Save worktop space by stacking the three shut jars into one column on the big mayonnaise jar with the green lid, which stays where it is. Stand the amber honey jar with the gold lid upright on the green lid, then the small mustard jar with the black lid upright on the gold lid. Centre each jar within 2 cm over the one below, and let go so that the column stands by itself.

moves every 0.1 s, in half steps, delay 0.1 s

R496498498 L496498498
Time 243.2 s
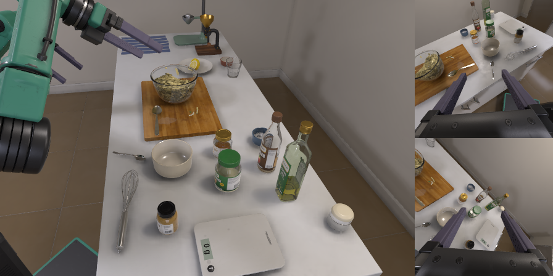C539 R469570409573561530563457435080e430572331 L392615466577561482473506404080e291625482

R505516507501502502500
R514544520502504503500
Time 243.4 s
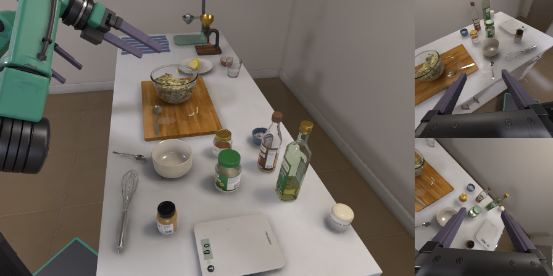C539 R469572410573561530563457435080e431573331 L391615466577561482473506404080e291625482

R522570531506506505500 L500500500
R529584538509508509500
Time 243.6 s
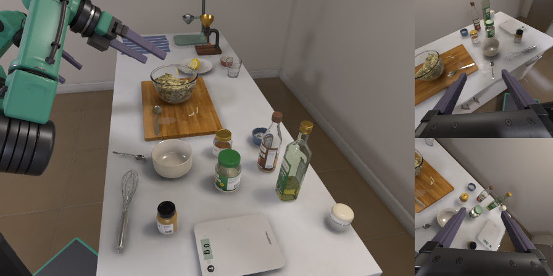C539 R472579413572562530562460433080e432574332 L391615466577561482473506404080e291625482

R531590542510512510500
R529592541511514512500
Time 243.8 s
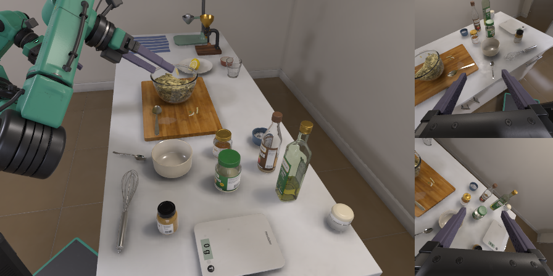C539 R476589418571564529561465429080e435575333 L392615466577561482473506404080e291625482

R529592541511514512500
R529592541512514514500
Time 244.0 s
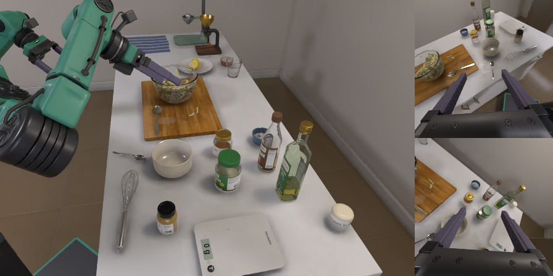C539 R479600423570566527558470424080e438576336 L392615466577561482473506404080e291625482

R531594542512514514500
R531594542512514514500
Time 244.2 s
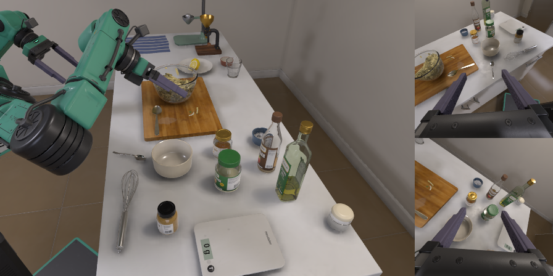C539 R483610427567569527555477420080e443579340 L391615466577561482473506404080e291625482

R531592542513516515500
R533592540514516512500
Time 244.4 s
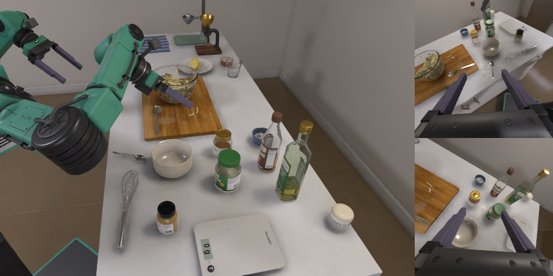C539 R486621432565572526552484416080e447584345 L392615466577561483473506404080e291625482

R535592539512514511500
R535592539511514512500
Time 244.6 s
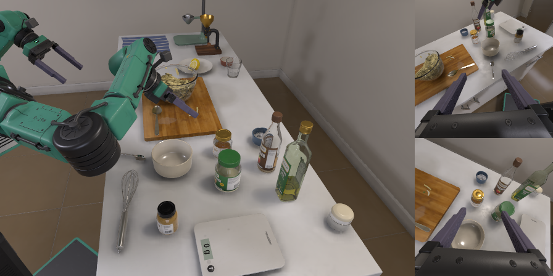C539 R490631437563573526548490413080e450590349 L392615466577561482473506404080e291625482

R535590539511512512500
R539588539509510509500
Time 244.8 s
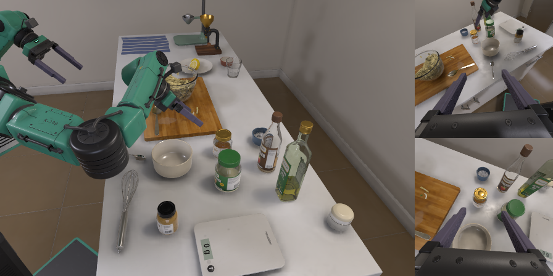C539 R494641441560576526544496410080e452597354 L392615466577561483473506404080e290625482

R537580533506508505500
R534566525505506504500
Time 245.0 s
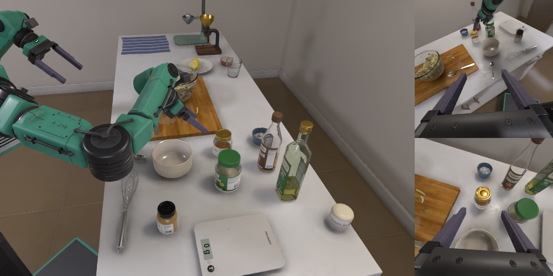C539 R499651445559577525541499409080e453603358 L392615466577561483473506404080e290625482

R525540514
R508514504
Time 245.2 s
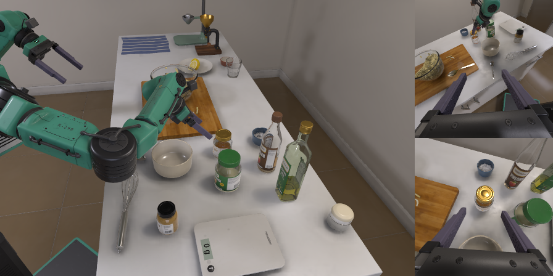C539 R502656447559577526540500408080e454606361 L392616466577561482473506404080e290625482

R500500497
hold
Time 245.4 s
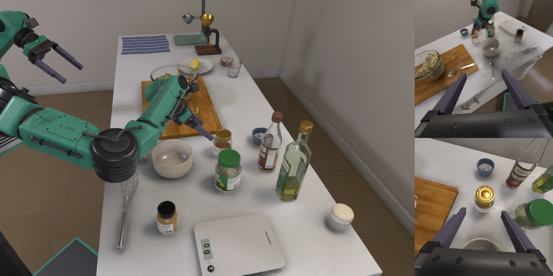C539 R502656447559577526540500408080e454606361 L392615466577561482473506404080e290625482

hold
hold
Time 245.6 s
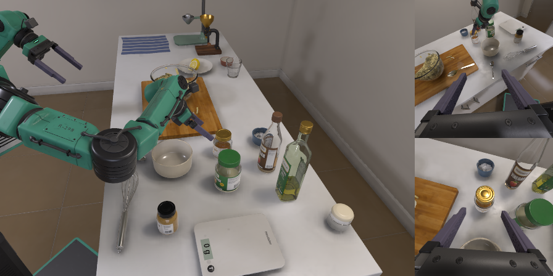C539 R502656447559577526540500408080e454606361 L391615466577561482473506404080e290625482

hold
R497496500
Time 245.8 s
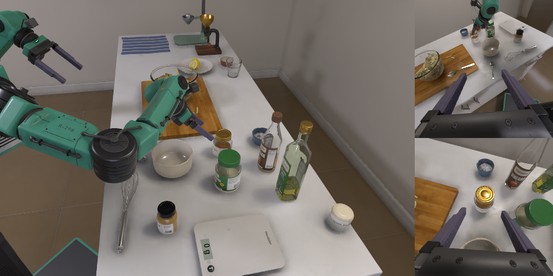C539 R502656447559577526540500408080e454606361 L392615466577561482473506404080e290625482

hold
hold
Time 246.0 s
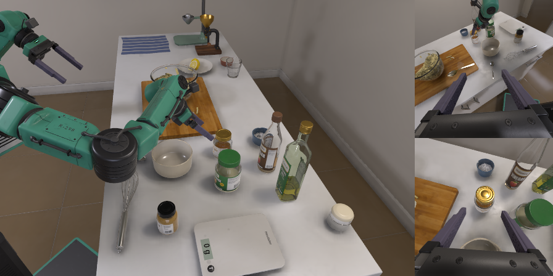C539 R502656447559577526540500408080e454606361 L392615466577561482473506404080e290625482

hold
R513518505
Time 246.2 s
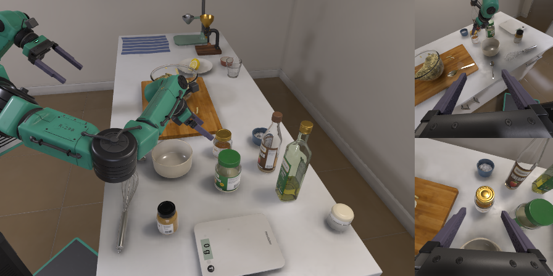C539 R502656447559577526540500408080e454606361 L392615466577561482473506404080e290625482

R531540510
R542556515
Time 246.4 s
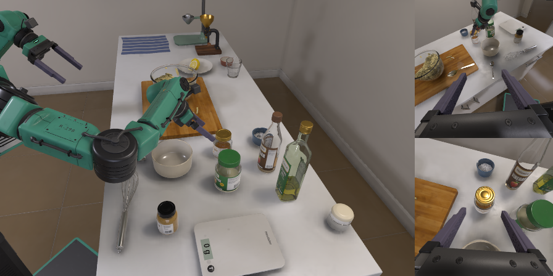C539 R506660449559577526540500408080e454609363 L391615466577561482473506404080e290625482

R547562518
R547562518
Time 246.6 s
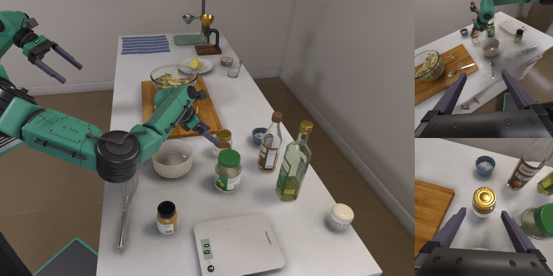C539 R511667451559577525540500408080e453613367 L392615466577561482473506404080e290625482

R543558519
R536546516
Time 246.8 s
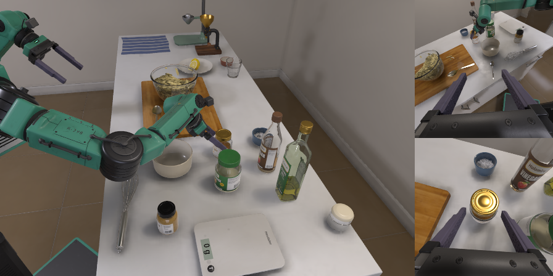C539 R516674453558577525540500408080e453617371 L392615466577561482473506404080e290625482

R528536512
R520526508
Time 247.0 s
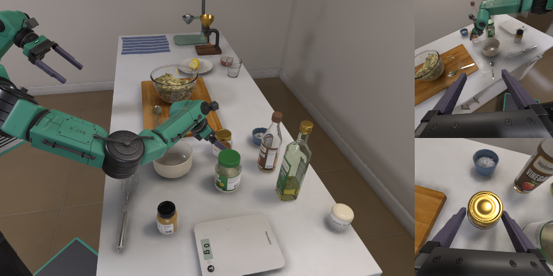C539 R520679454559577525540500408080e452619375 L392615466577561482473506404080e290625482

R513518505
R507510503
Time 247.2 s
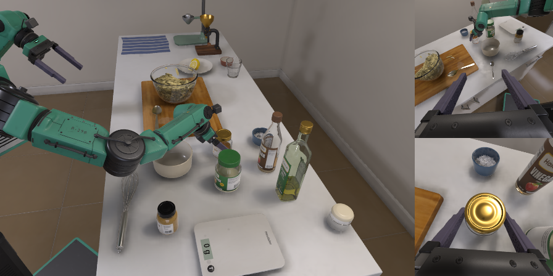C539 R521681455559577526540500408080e452620377 L392615466577561482473506404080e290625482

hold
hold
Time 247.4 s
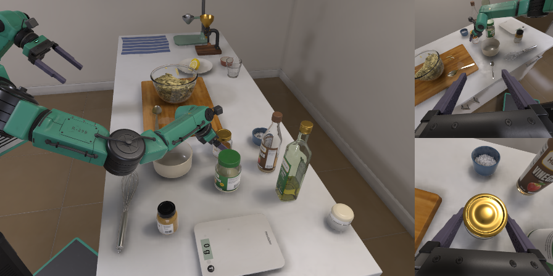C539 R522682455559577526540500408080e452620378 L392615466577561482473506404080e290625482

R497496500500500500460
R497496500500500500460
R497498500500500500460
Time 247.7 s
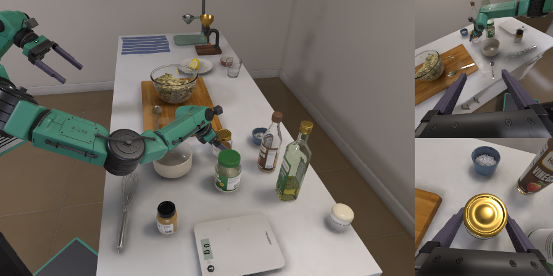C539 R522681455559577526540500408080e452620378 L392615466577561482473506404080e290625482

R499498498500500500460
R499498498500500500490
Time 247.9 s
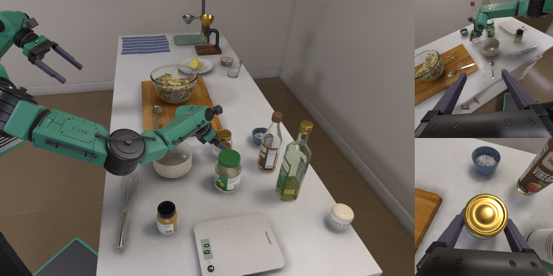C539 R522681455559577526540500408070e452620378 L391615466577561482473506404080e290625482

R499498498500500500490
R499498498500500500490
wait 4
R498474497
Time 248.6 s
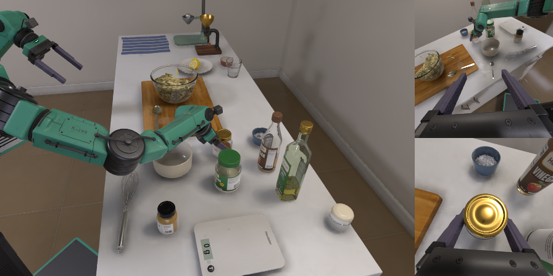C539 R522681455559577526540500408070e452620378 L391615466577561482473506404080e290625482

R498448497500500497500
R498420494
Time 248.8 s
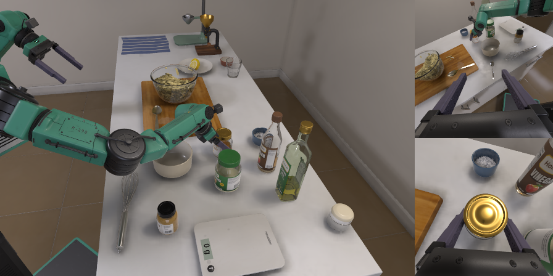C539 R522677455559576526540500408070e452618376 L392616466577561482473506404080e290625482

R496402491500502500500
R497394482500506500500
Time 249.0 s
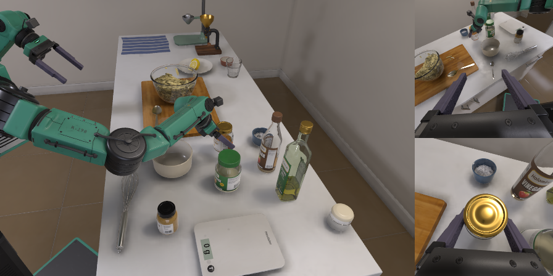C539 R522667454559576525539500408070e453615374 L392615466577561482473506404080e290625482

R498398472500506500500
R501406456500506500500
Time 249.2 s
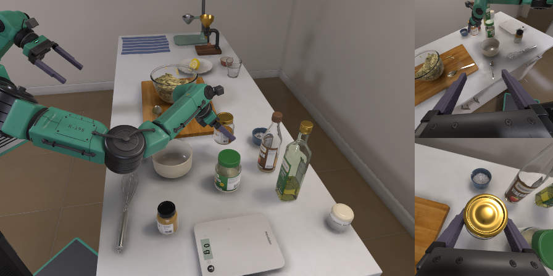C539 R522656451560576524537500407070e454611371 L392615466577561482473506404080e290625482

R502416440500508500500
R504434422502508499500
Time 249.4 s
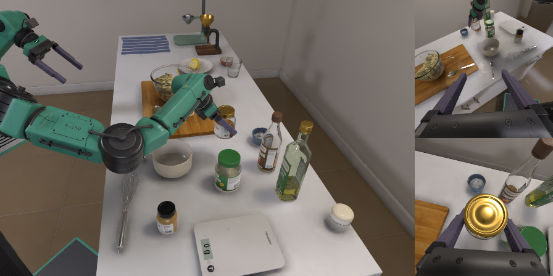C539 R522648445561576522535500406070e455607366 L392616466577561482473506404080e290625482

R505454409500508500500
R505470402500506500500
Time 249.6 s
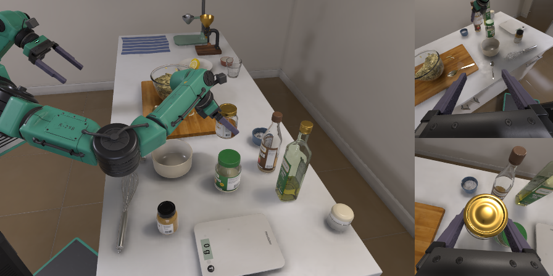C539 R523643436561576521532500405070e454601358 L392615466577561482473506404080e290625482

R504484404500506500500
R503492420
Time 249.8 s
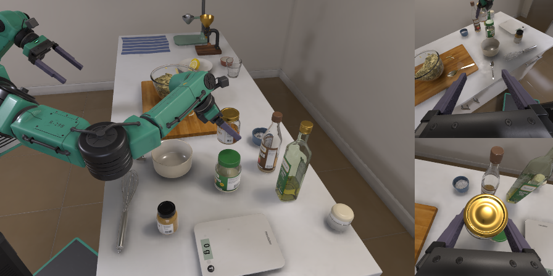C539 R524642425562576520530500405070e451593350 L392615466577561482473506404080e290625482

R501498438
R499498464500502500500
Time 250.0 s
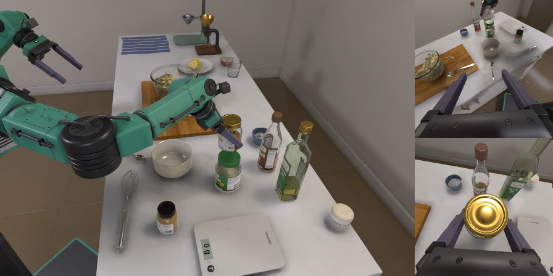C539 R524642418562576519530500405070e449586347 L392615466577561482473506404080e290625482

hold
hold
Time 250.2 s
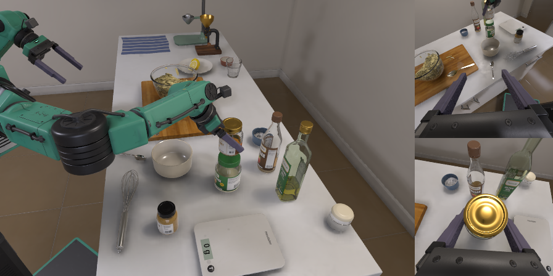C539 R525642417562576519529500404070e448585346 L392615466577561482473506404080e290625482

hold
hold
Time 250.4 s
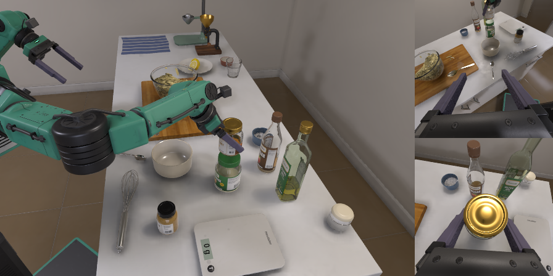C539 R525642417562576519529500404070e448585346 L392616466577561482473506404080e290625482

hold
R493494497
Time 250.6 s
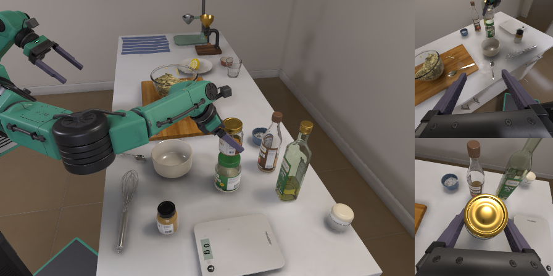C539 R525642417562576519529500404070e448585346 L392615466577561482473506404080e290625482

R493494497
R493494497
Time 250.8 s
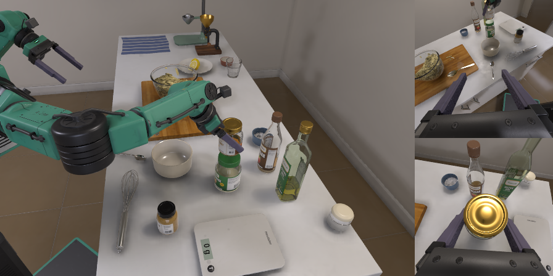C539 R524642417562576519529500404070e448584346 L392615466577561482473506404080e290625482

hold
hold
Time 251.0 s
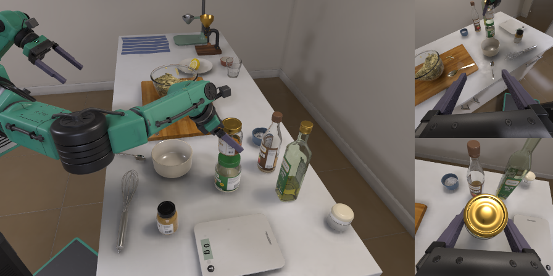C539 R524642417562576519529500404070e448584346 L392615466577561482473506404080e290625482

R498510501
R500524503498500501500
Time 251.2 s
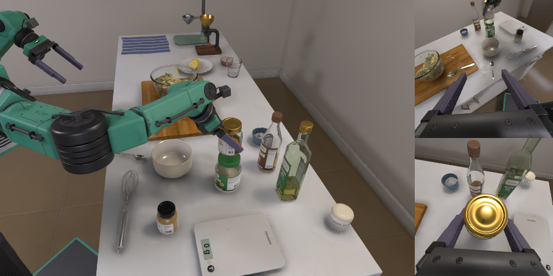C539 R524643417562576519529500404070e448585346 L392615466577561482473506404080e290625482

R497526502
R496520501
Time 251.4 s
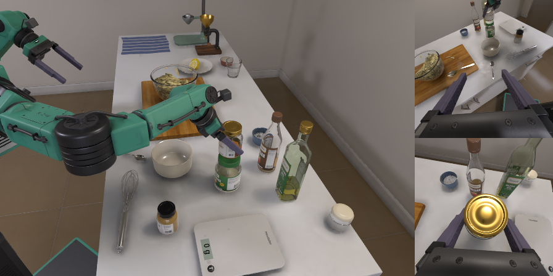C539 R525646417561577518529500404070e449586347 L392615466577561482473506404080e290625482

R494512499
R494508499500500500510
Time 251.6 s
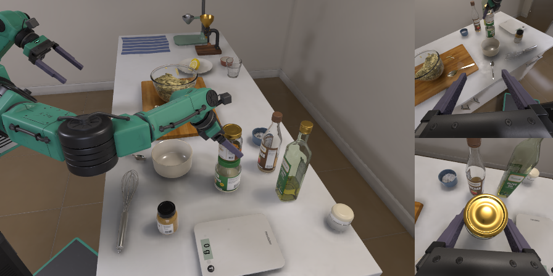C539 R525649417561577518529500404070e449587347 L392616466577561482473506404080e290625482

hold
R496498498
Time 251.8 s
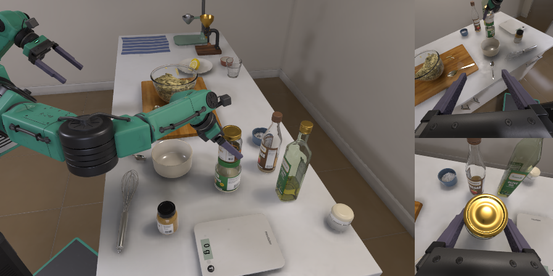C539 R525649417561577518529500404078e449587347 L392615466577561482473506404080e290625482

hold
hold
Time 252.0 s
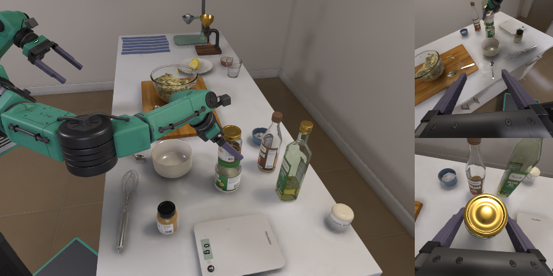C539 R524649417561577518529500404080e449587347 L392615466577561482473506404080e290625482

hold
hold
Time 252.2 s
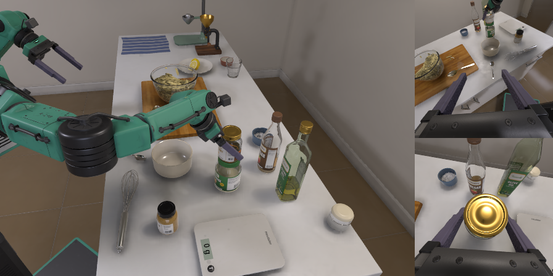C539 R525649417561577518529500404080e449587347 L392616466577561482473506404080e290625482

hold
R478476493500502497500
R458452488e480458478
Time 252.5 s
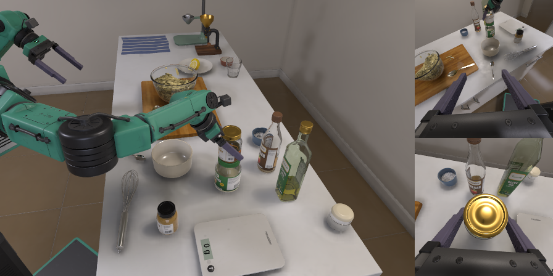C539 R524649417561577518529500404080e448585346 L392615466577561482473506404080e290625482

R437438480502502499500e468448468
R423440473500506500500e459442465
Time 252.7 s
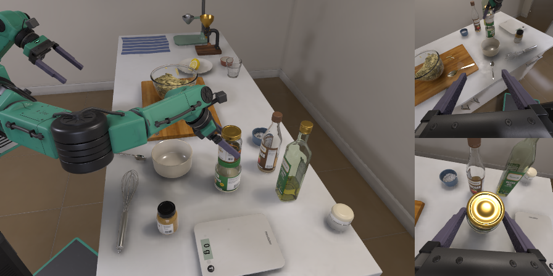C539 R519643416562576518528500404080e445579343 L392616466577561482473506404080e291625482

R417462465501518502500
R419490461500530503500
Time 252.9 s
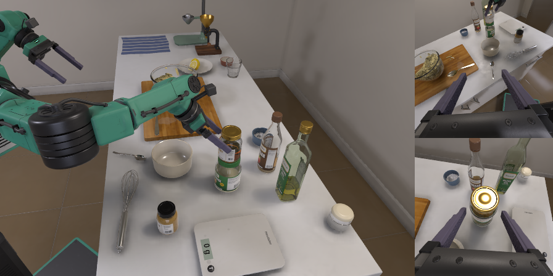C539 R510637412563576516525500403080e440573340 L392615466577561482473506404080e291625482

R429508462500538503500
R439518465500538503500
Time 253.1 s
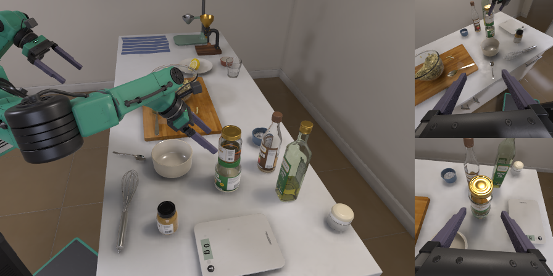C539 R502637408564576508512500401080e438571339 L391615466577561482473506404080e291625483

R444522466500538503500
R447522466501540502500
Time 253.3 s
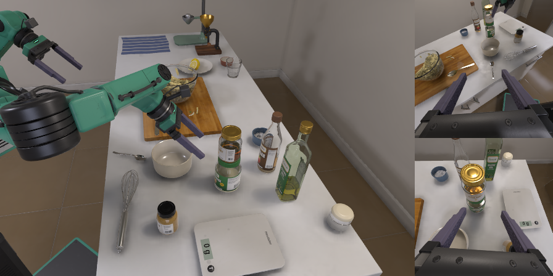C539 R496639405564577499498501400080e439571339 L392616466577561482473506404080e291625483

R448520468501540502500
R448520471500538503500
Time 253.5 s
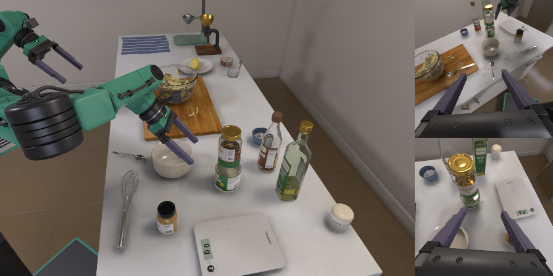C539 R491642401563577490483501401080e440572340 L392615466577561482473506404080e291625483

R448520471500538503500
R448522471498538501500
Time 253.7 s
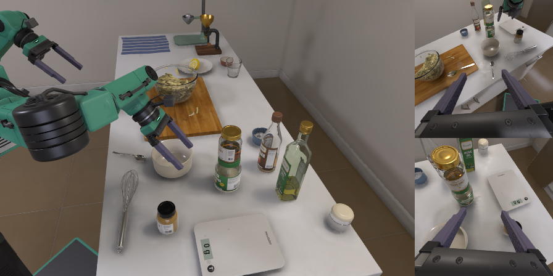C539 R485644398560578482469501405080e442574342 L391615466577561482473506404080e291625483

R445524467498538501500
R444526466501538502500
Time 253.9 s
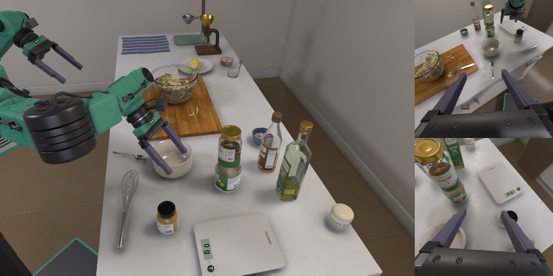C539 R479647395557578473456501410080e444577343 L392615466577561482473506404080e291625483

R439530462501536502500
R440536459500534503500
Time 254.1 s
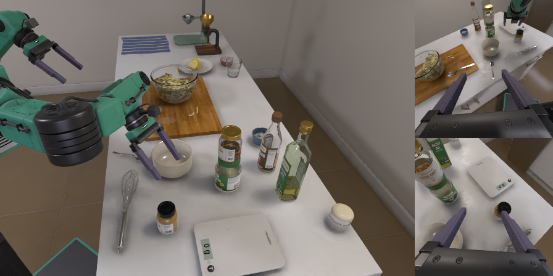C539 R473650391552578466444501417080e446579344 L392615466577561482473506404080e291625483

R454544459498526501500
R472544463500516500500
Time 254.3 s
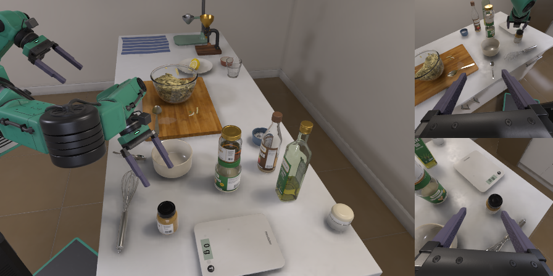C539 R467654387547578460434501425080e446580345 L391615466577561482473506404080e291625483

R487528478
hold
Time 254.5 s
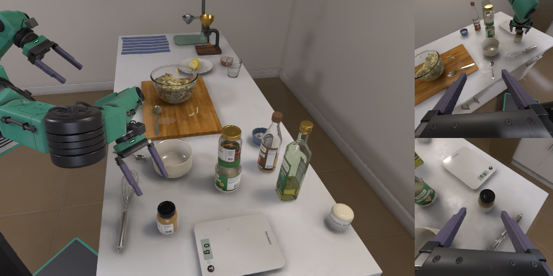C539 R465659383545578457431501428080e446580345 L392615466577561482473506404080e291625483

hold
hold
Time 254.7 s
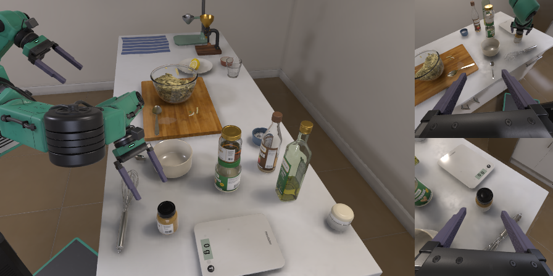C539 R465659383545578457431501428080e446580345 L392615466577561482473506404080e291625483

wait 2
R502500499
hold
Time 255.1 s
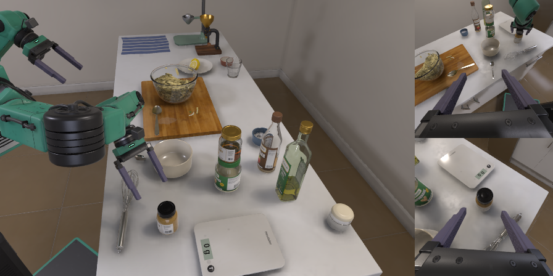C539 R465659383545578457431501428080e446580345 L392615466577561482473506404080e291625483

hold
hold
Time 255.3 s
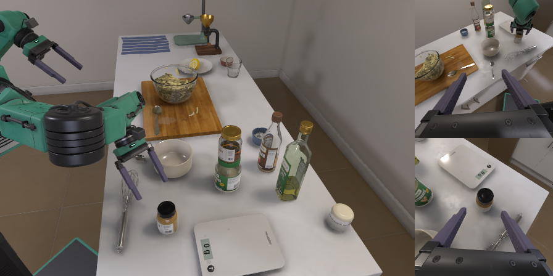C539 R465660383545578457431501428080e446580345 L392615466577561482473506404080e291625483

R511524485500502500500
R525550470
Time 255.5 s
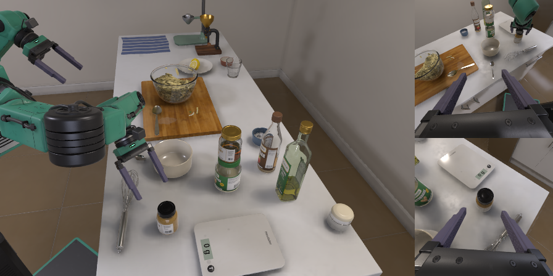C539 R466662382545578457430500428080e446580345 L391615466577561482473506404080e291625483

R537564459501500502500
R541570457
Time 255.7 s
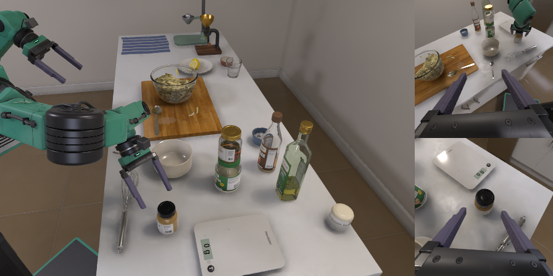C539 R471669378544579457430500428080e446580345 L391615466577561482473506404080e291625483

R536564460
R527552469500500500500
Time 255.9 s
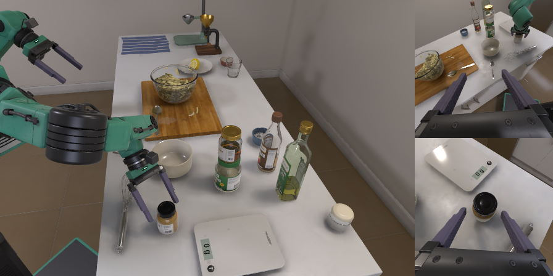C539 R475677373544579457430500428080e447581345 L392615466577561482473506404080e291625483

R520538479
R513524484
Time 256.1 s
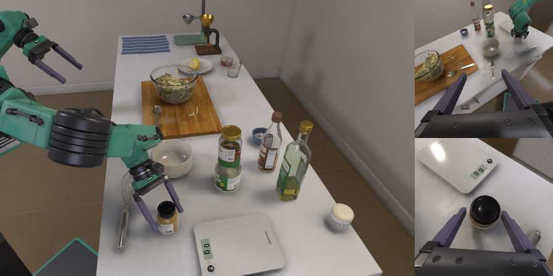C539 R478681371544579457430500429080e447583346 L392615466577561482473506404080e291625483

R506512491
hold
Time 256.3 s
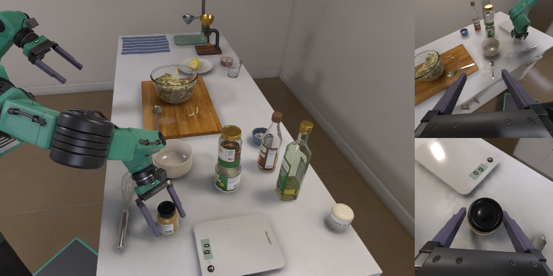C539 R479683370544579457430500428080e448583346 L392615466577561482473506404080e291625483

hold
R497496500500500500460
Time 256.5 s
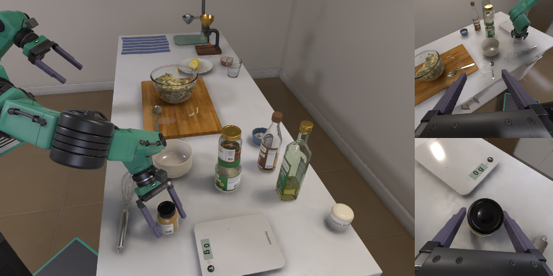C539 R479683370544579457430500428080e448583346 L392615466577561482473506404080e291625483

R497496500500500500460
R497498500500500500460
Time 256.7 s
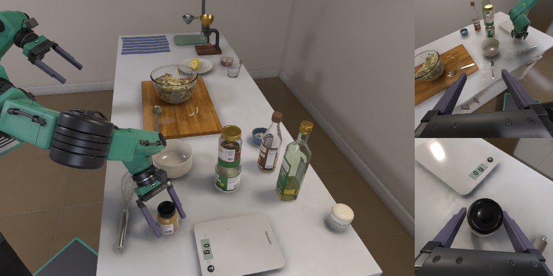C539 R479683370544579457430500428059e448583346 L392615466577561482473506404080e291625483

R497498500500500500490
R497498500500500500490
R497498500500500500490
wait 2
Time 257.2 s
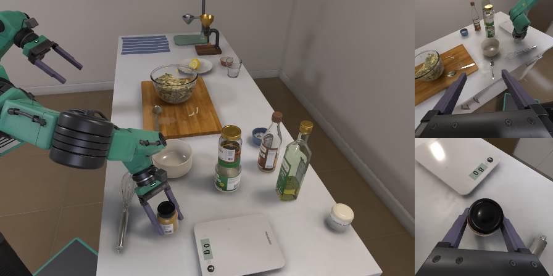C539 R479683370544579457430500428060e448583346 L392615466577561482473506404080e291625483

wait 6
R497474500500498500500
R500446503502496499500
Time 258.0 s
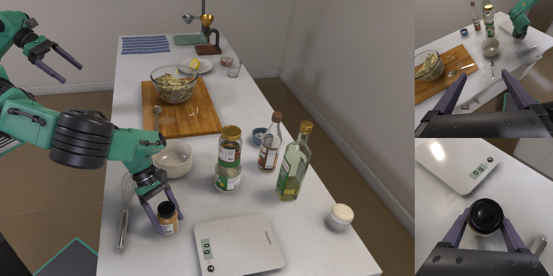C539 R479681370544579457431500428060e447582345 L392616466577561482473506404080e291625483

R503420508502492499500
R507404510499486498500
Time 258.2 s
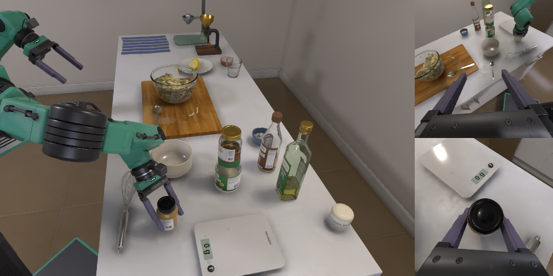C539 R479673371545579459433500426060e444575344 L392616466577561482473506404080e291625483

R514400517499480498500
R522400524500474500500e451446478
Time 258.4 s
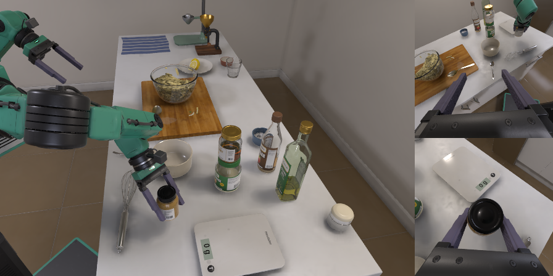C539 R481662372549579462438501421060e439567342 L392615466577561482473506404080e291625483

R529404531500472500500
R535408536500470500500
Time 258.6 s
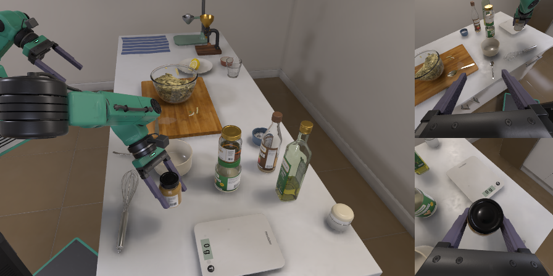C539 R484652376552579468447500415060e434562340 L392615466577561482473506404080e290625482

R540410540499468498500
R545414547499466498500
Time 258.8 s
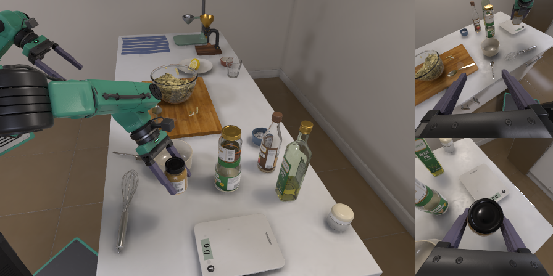C539 R489642380556579474458500409060e430560338 L392615466577561482473506404080e290625482

R547420550500464500500
R549422553502464499500
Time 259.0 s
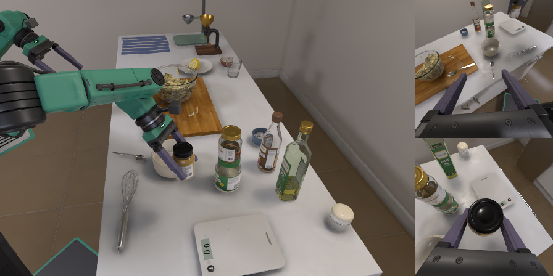C539 R494634386558579482470500404060e429559337 L392615466577561482473506404080e290625482

R553428558500466497500
R555436562500466497500
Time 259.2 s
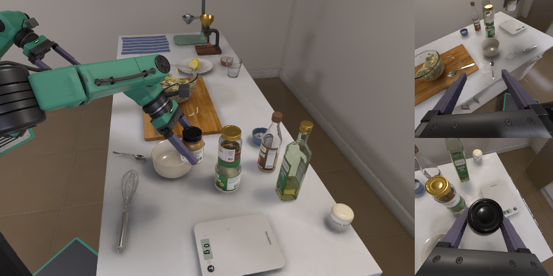C539 R500626392560579489483500401060e430560338 L392615466577561482473506404080e290625482

R560444565500468500500
R564454567500470500500
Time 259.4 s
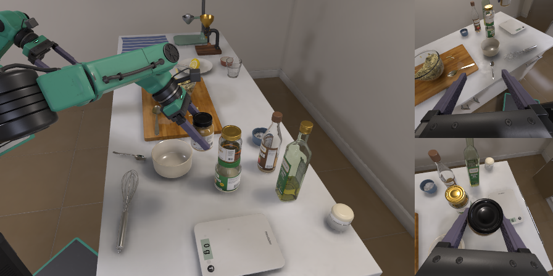C539 R507620399561579497495500400060e434563340 L392615466577561483473506404080e290625482

R565470569500472497500
R564486570502476496500
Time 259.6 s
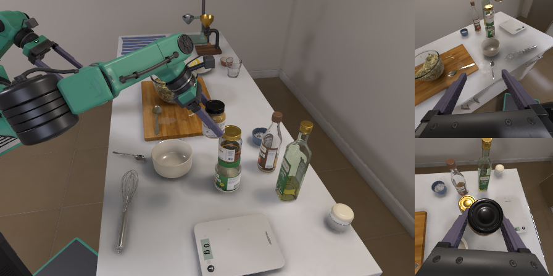C539 R515616407561579503506500400060e440567344 L392615466577561483473506404080e290625482

R553500558500482497500
R539510541500488497500
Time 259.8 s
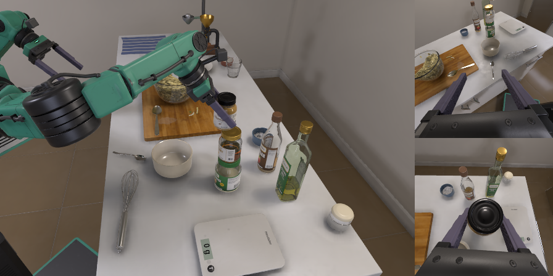C539 R521617414560579508513500401060e446571348 L392616466577561483473506404080e290625482

R518508522
hold
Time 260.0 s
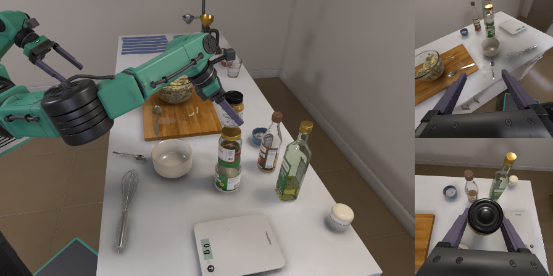C539 R524618417561579509515500401060e447572351 L392616466577561482473506404080e290625482

hold
hold
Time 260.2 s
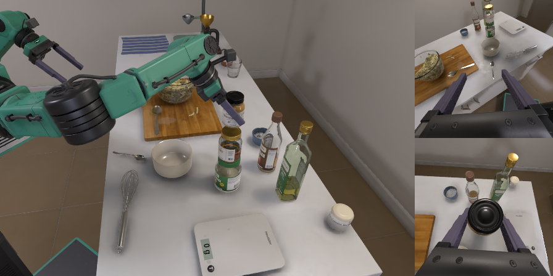C539 R524618417561578509515500401060e447572351 L392615466577561482473506404080e290625482

hold
R497498500
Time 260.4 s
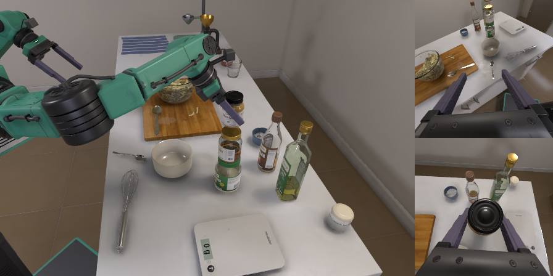C539 R524618417561578509515500401060e447572351 L392615466577561482473506404080e290625482

R497504500
R497518500
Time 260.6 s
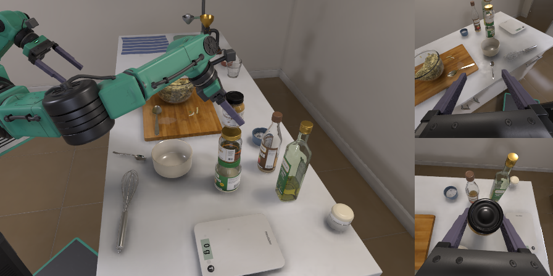C539 R524619417561579509515500401060e448572351 L392616466577561482473506404080e290625482

R497526500498500501500
R496526498
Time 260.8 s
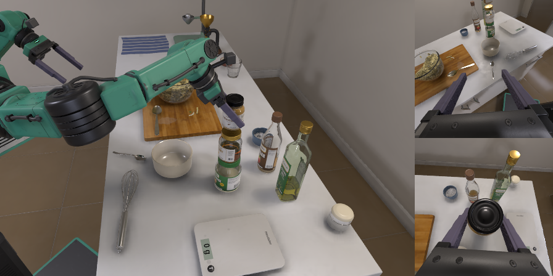C539 R525622417561579509515500401060e448573351 L392615466577561482473506404080e290625482

R496518498
R494510499
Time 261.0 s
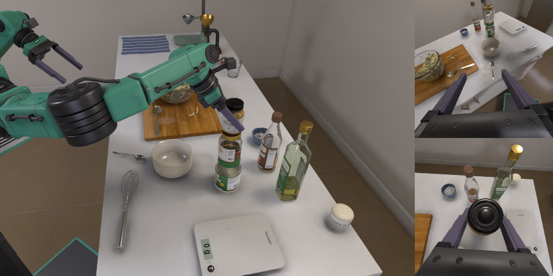C539 R525625417561579509515499401060e448574351 L392615466577561482473506404080e290625482

R493506497500500500520
hold
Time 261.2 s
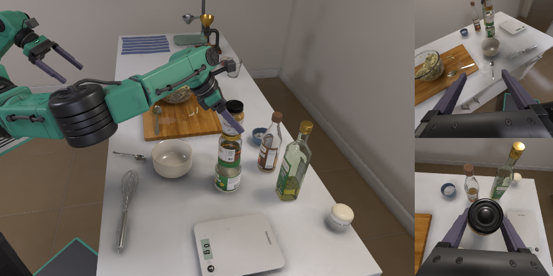C539 R525626417561579509515500401060e448574351 L392615466577561482473506404080e290625482

hold
hold
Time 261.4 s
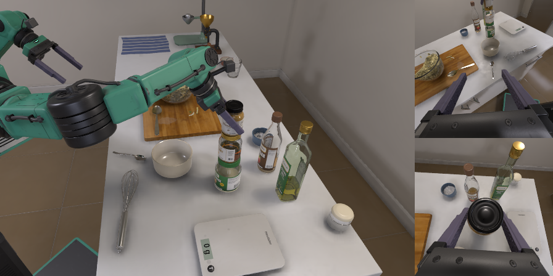C539 R524626417561579509515499401080e448574351 L391615466577561482473506404080e290625482

R499498498
R499498498
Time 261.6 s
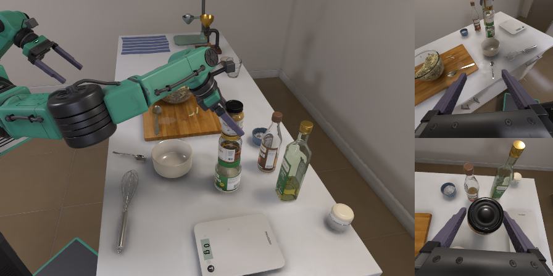C539 R524626417561579509515499401080e448574351 L392616466577561482473506404080e290625482

hold
hold
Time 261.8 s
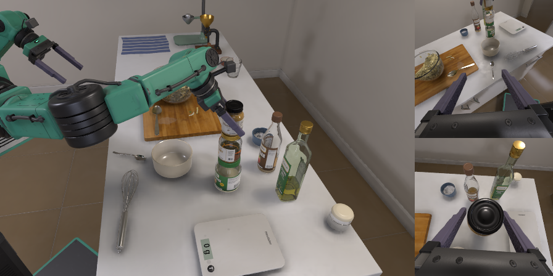C539 R525626417561579509515499401080e449574351 L392615466577561482473506404080e290625482

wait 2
R496498498
hold
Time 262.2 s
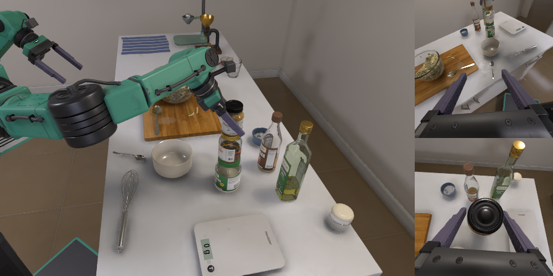C539 R525626417561579509515499401080e448574351 L392615466577561482473506404080e290625482

hold
R482478495502500499500
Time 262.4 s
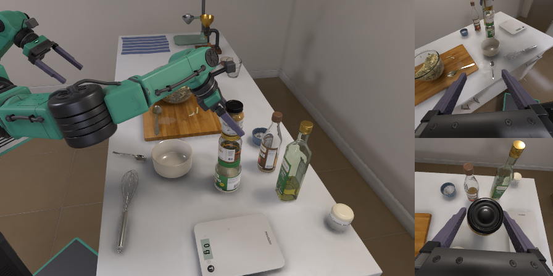C539 R525626417561579509515499401080e448574351 L392615466577561482473506404080e290625482

R465458492
R453442489503500500500
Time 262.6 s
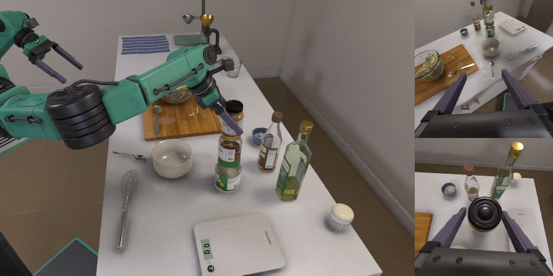C539 R522622416561579509515500401080e447573349 L392616466577561482473506404080e290625482

R446436489
R442432490
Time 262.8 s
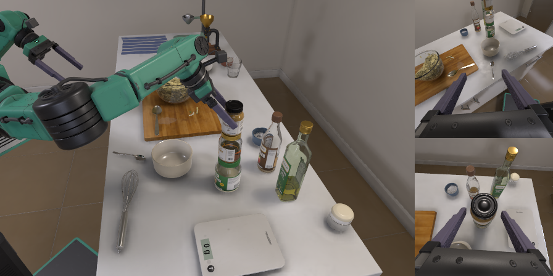C539 R516615415561579510515501401080e444570346 L392615466577561482473506404080e290625482

R442430490
R442432490
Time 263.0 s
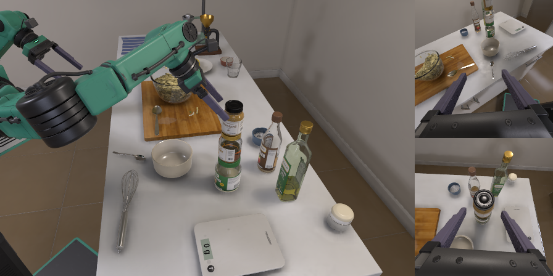C539 R510608414561579510515501401080e441567344 L392615466577561482473506404080e290625482

R443438491
R448448492
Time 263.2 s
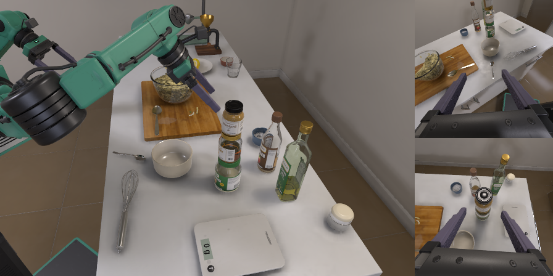C539 R504601413561579510515501401080e438564342 L392615466577561482473506404080e290625482

R458458493
R475476496
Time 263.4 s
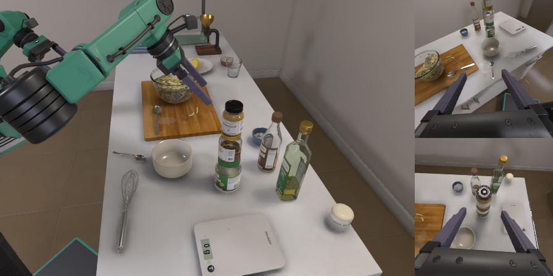C539 R499596413561579510515501401080e436563341 L391615466577561482473506404080e290625482

hold
R499498498
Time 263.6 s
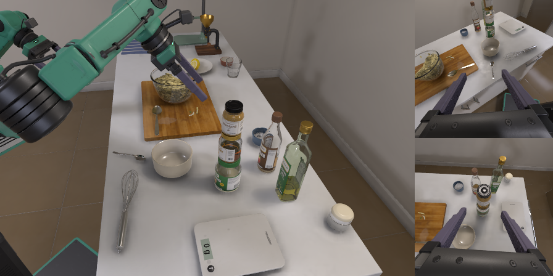C539 R498595412561579510515501401080e435563341 L391615466577561482473506404080e290625482

hold
hold
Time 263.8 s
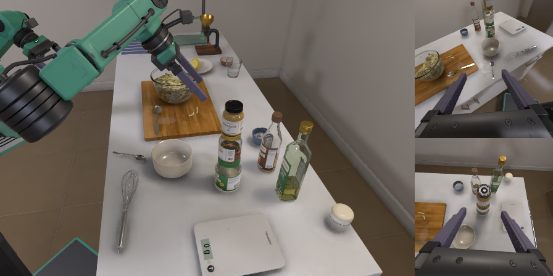C539 R499596412561579510515501401080e435563341 L392615466577561482473506404080e290625482

hold
hold
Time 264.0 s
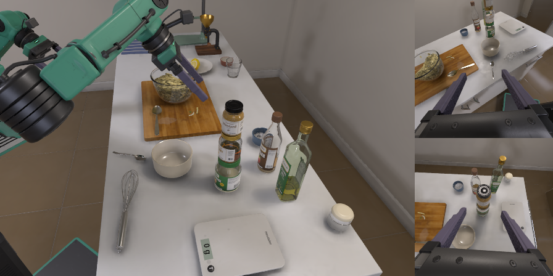C539 R499596412560579510515501401080e435563341 L392615466577561482473506404080e290625482

hold
hold
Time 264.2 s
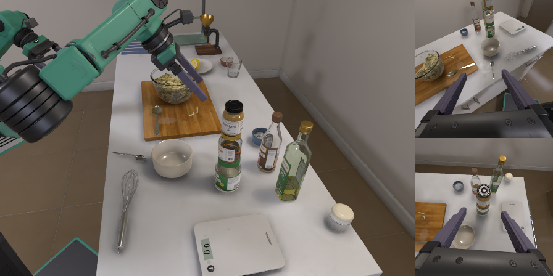C539 R498595412561579510515501401080e435563341 L392615466577561482473506404080e290625482

hold
hold
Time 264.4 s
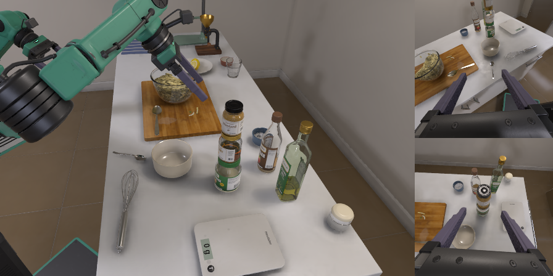C539 R499595412561579510515501401080e435563341 L392615466577561482473506404080e290625482

hold
hold
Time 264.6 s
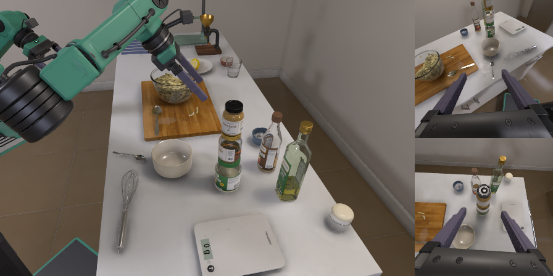C539 R499596412560579510515501401080e435563341 L392615466577561482473506404080e290625482

hold
hold
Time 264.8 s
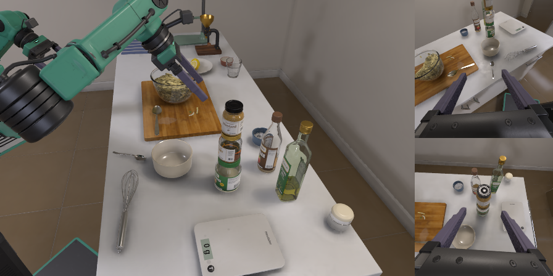C539 R499595412561579510515501401080e435563341 L392615466577561482473506404080e290625482

done
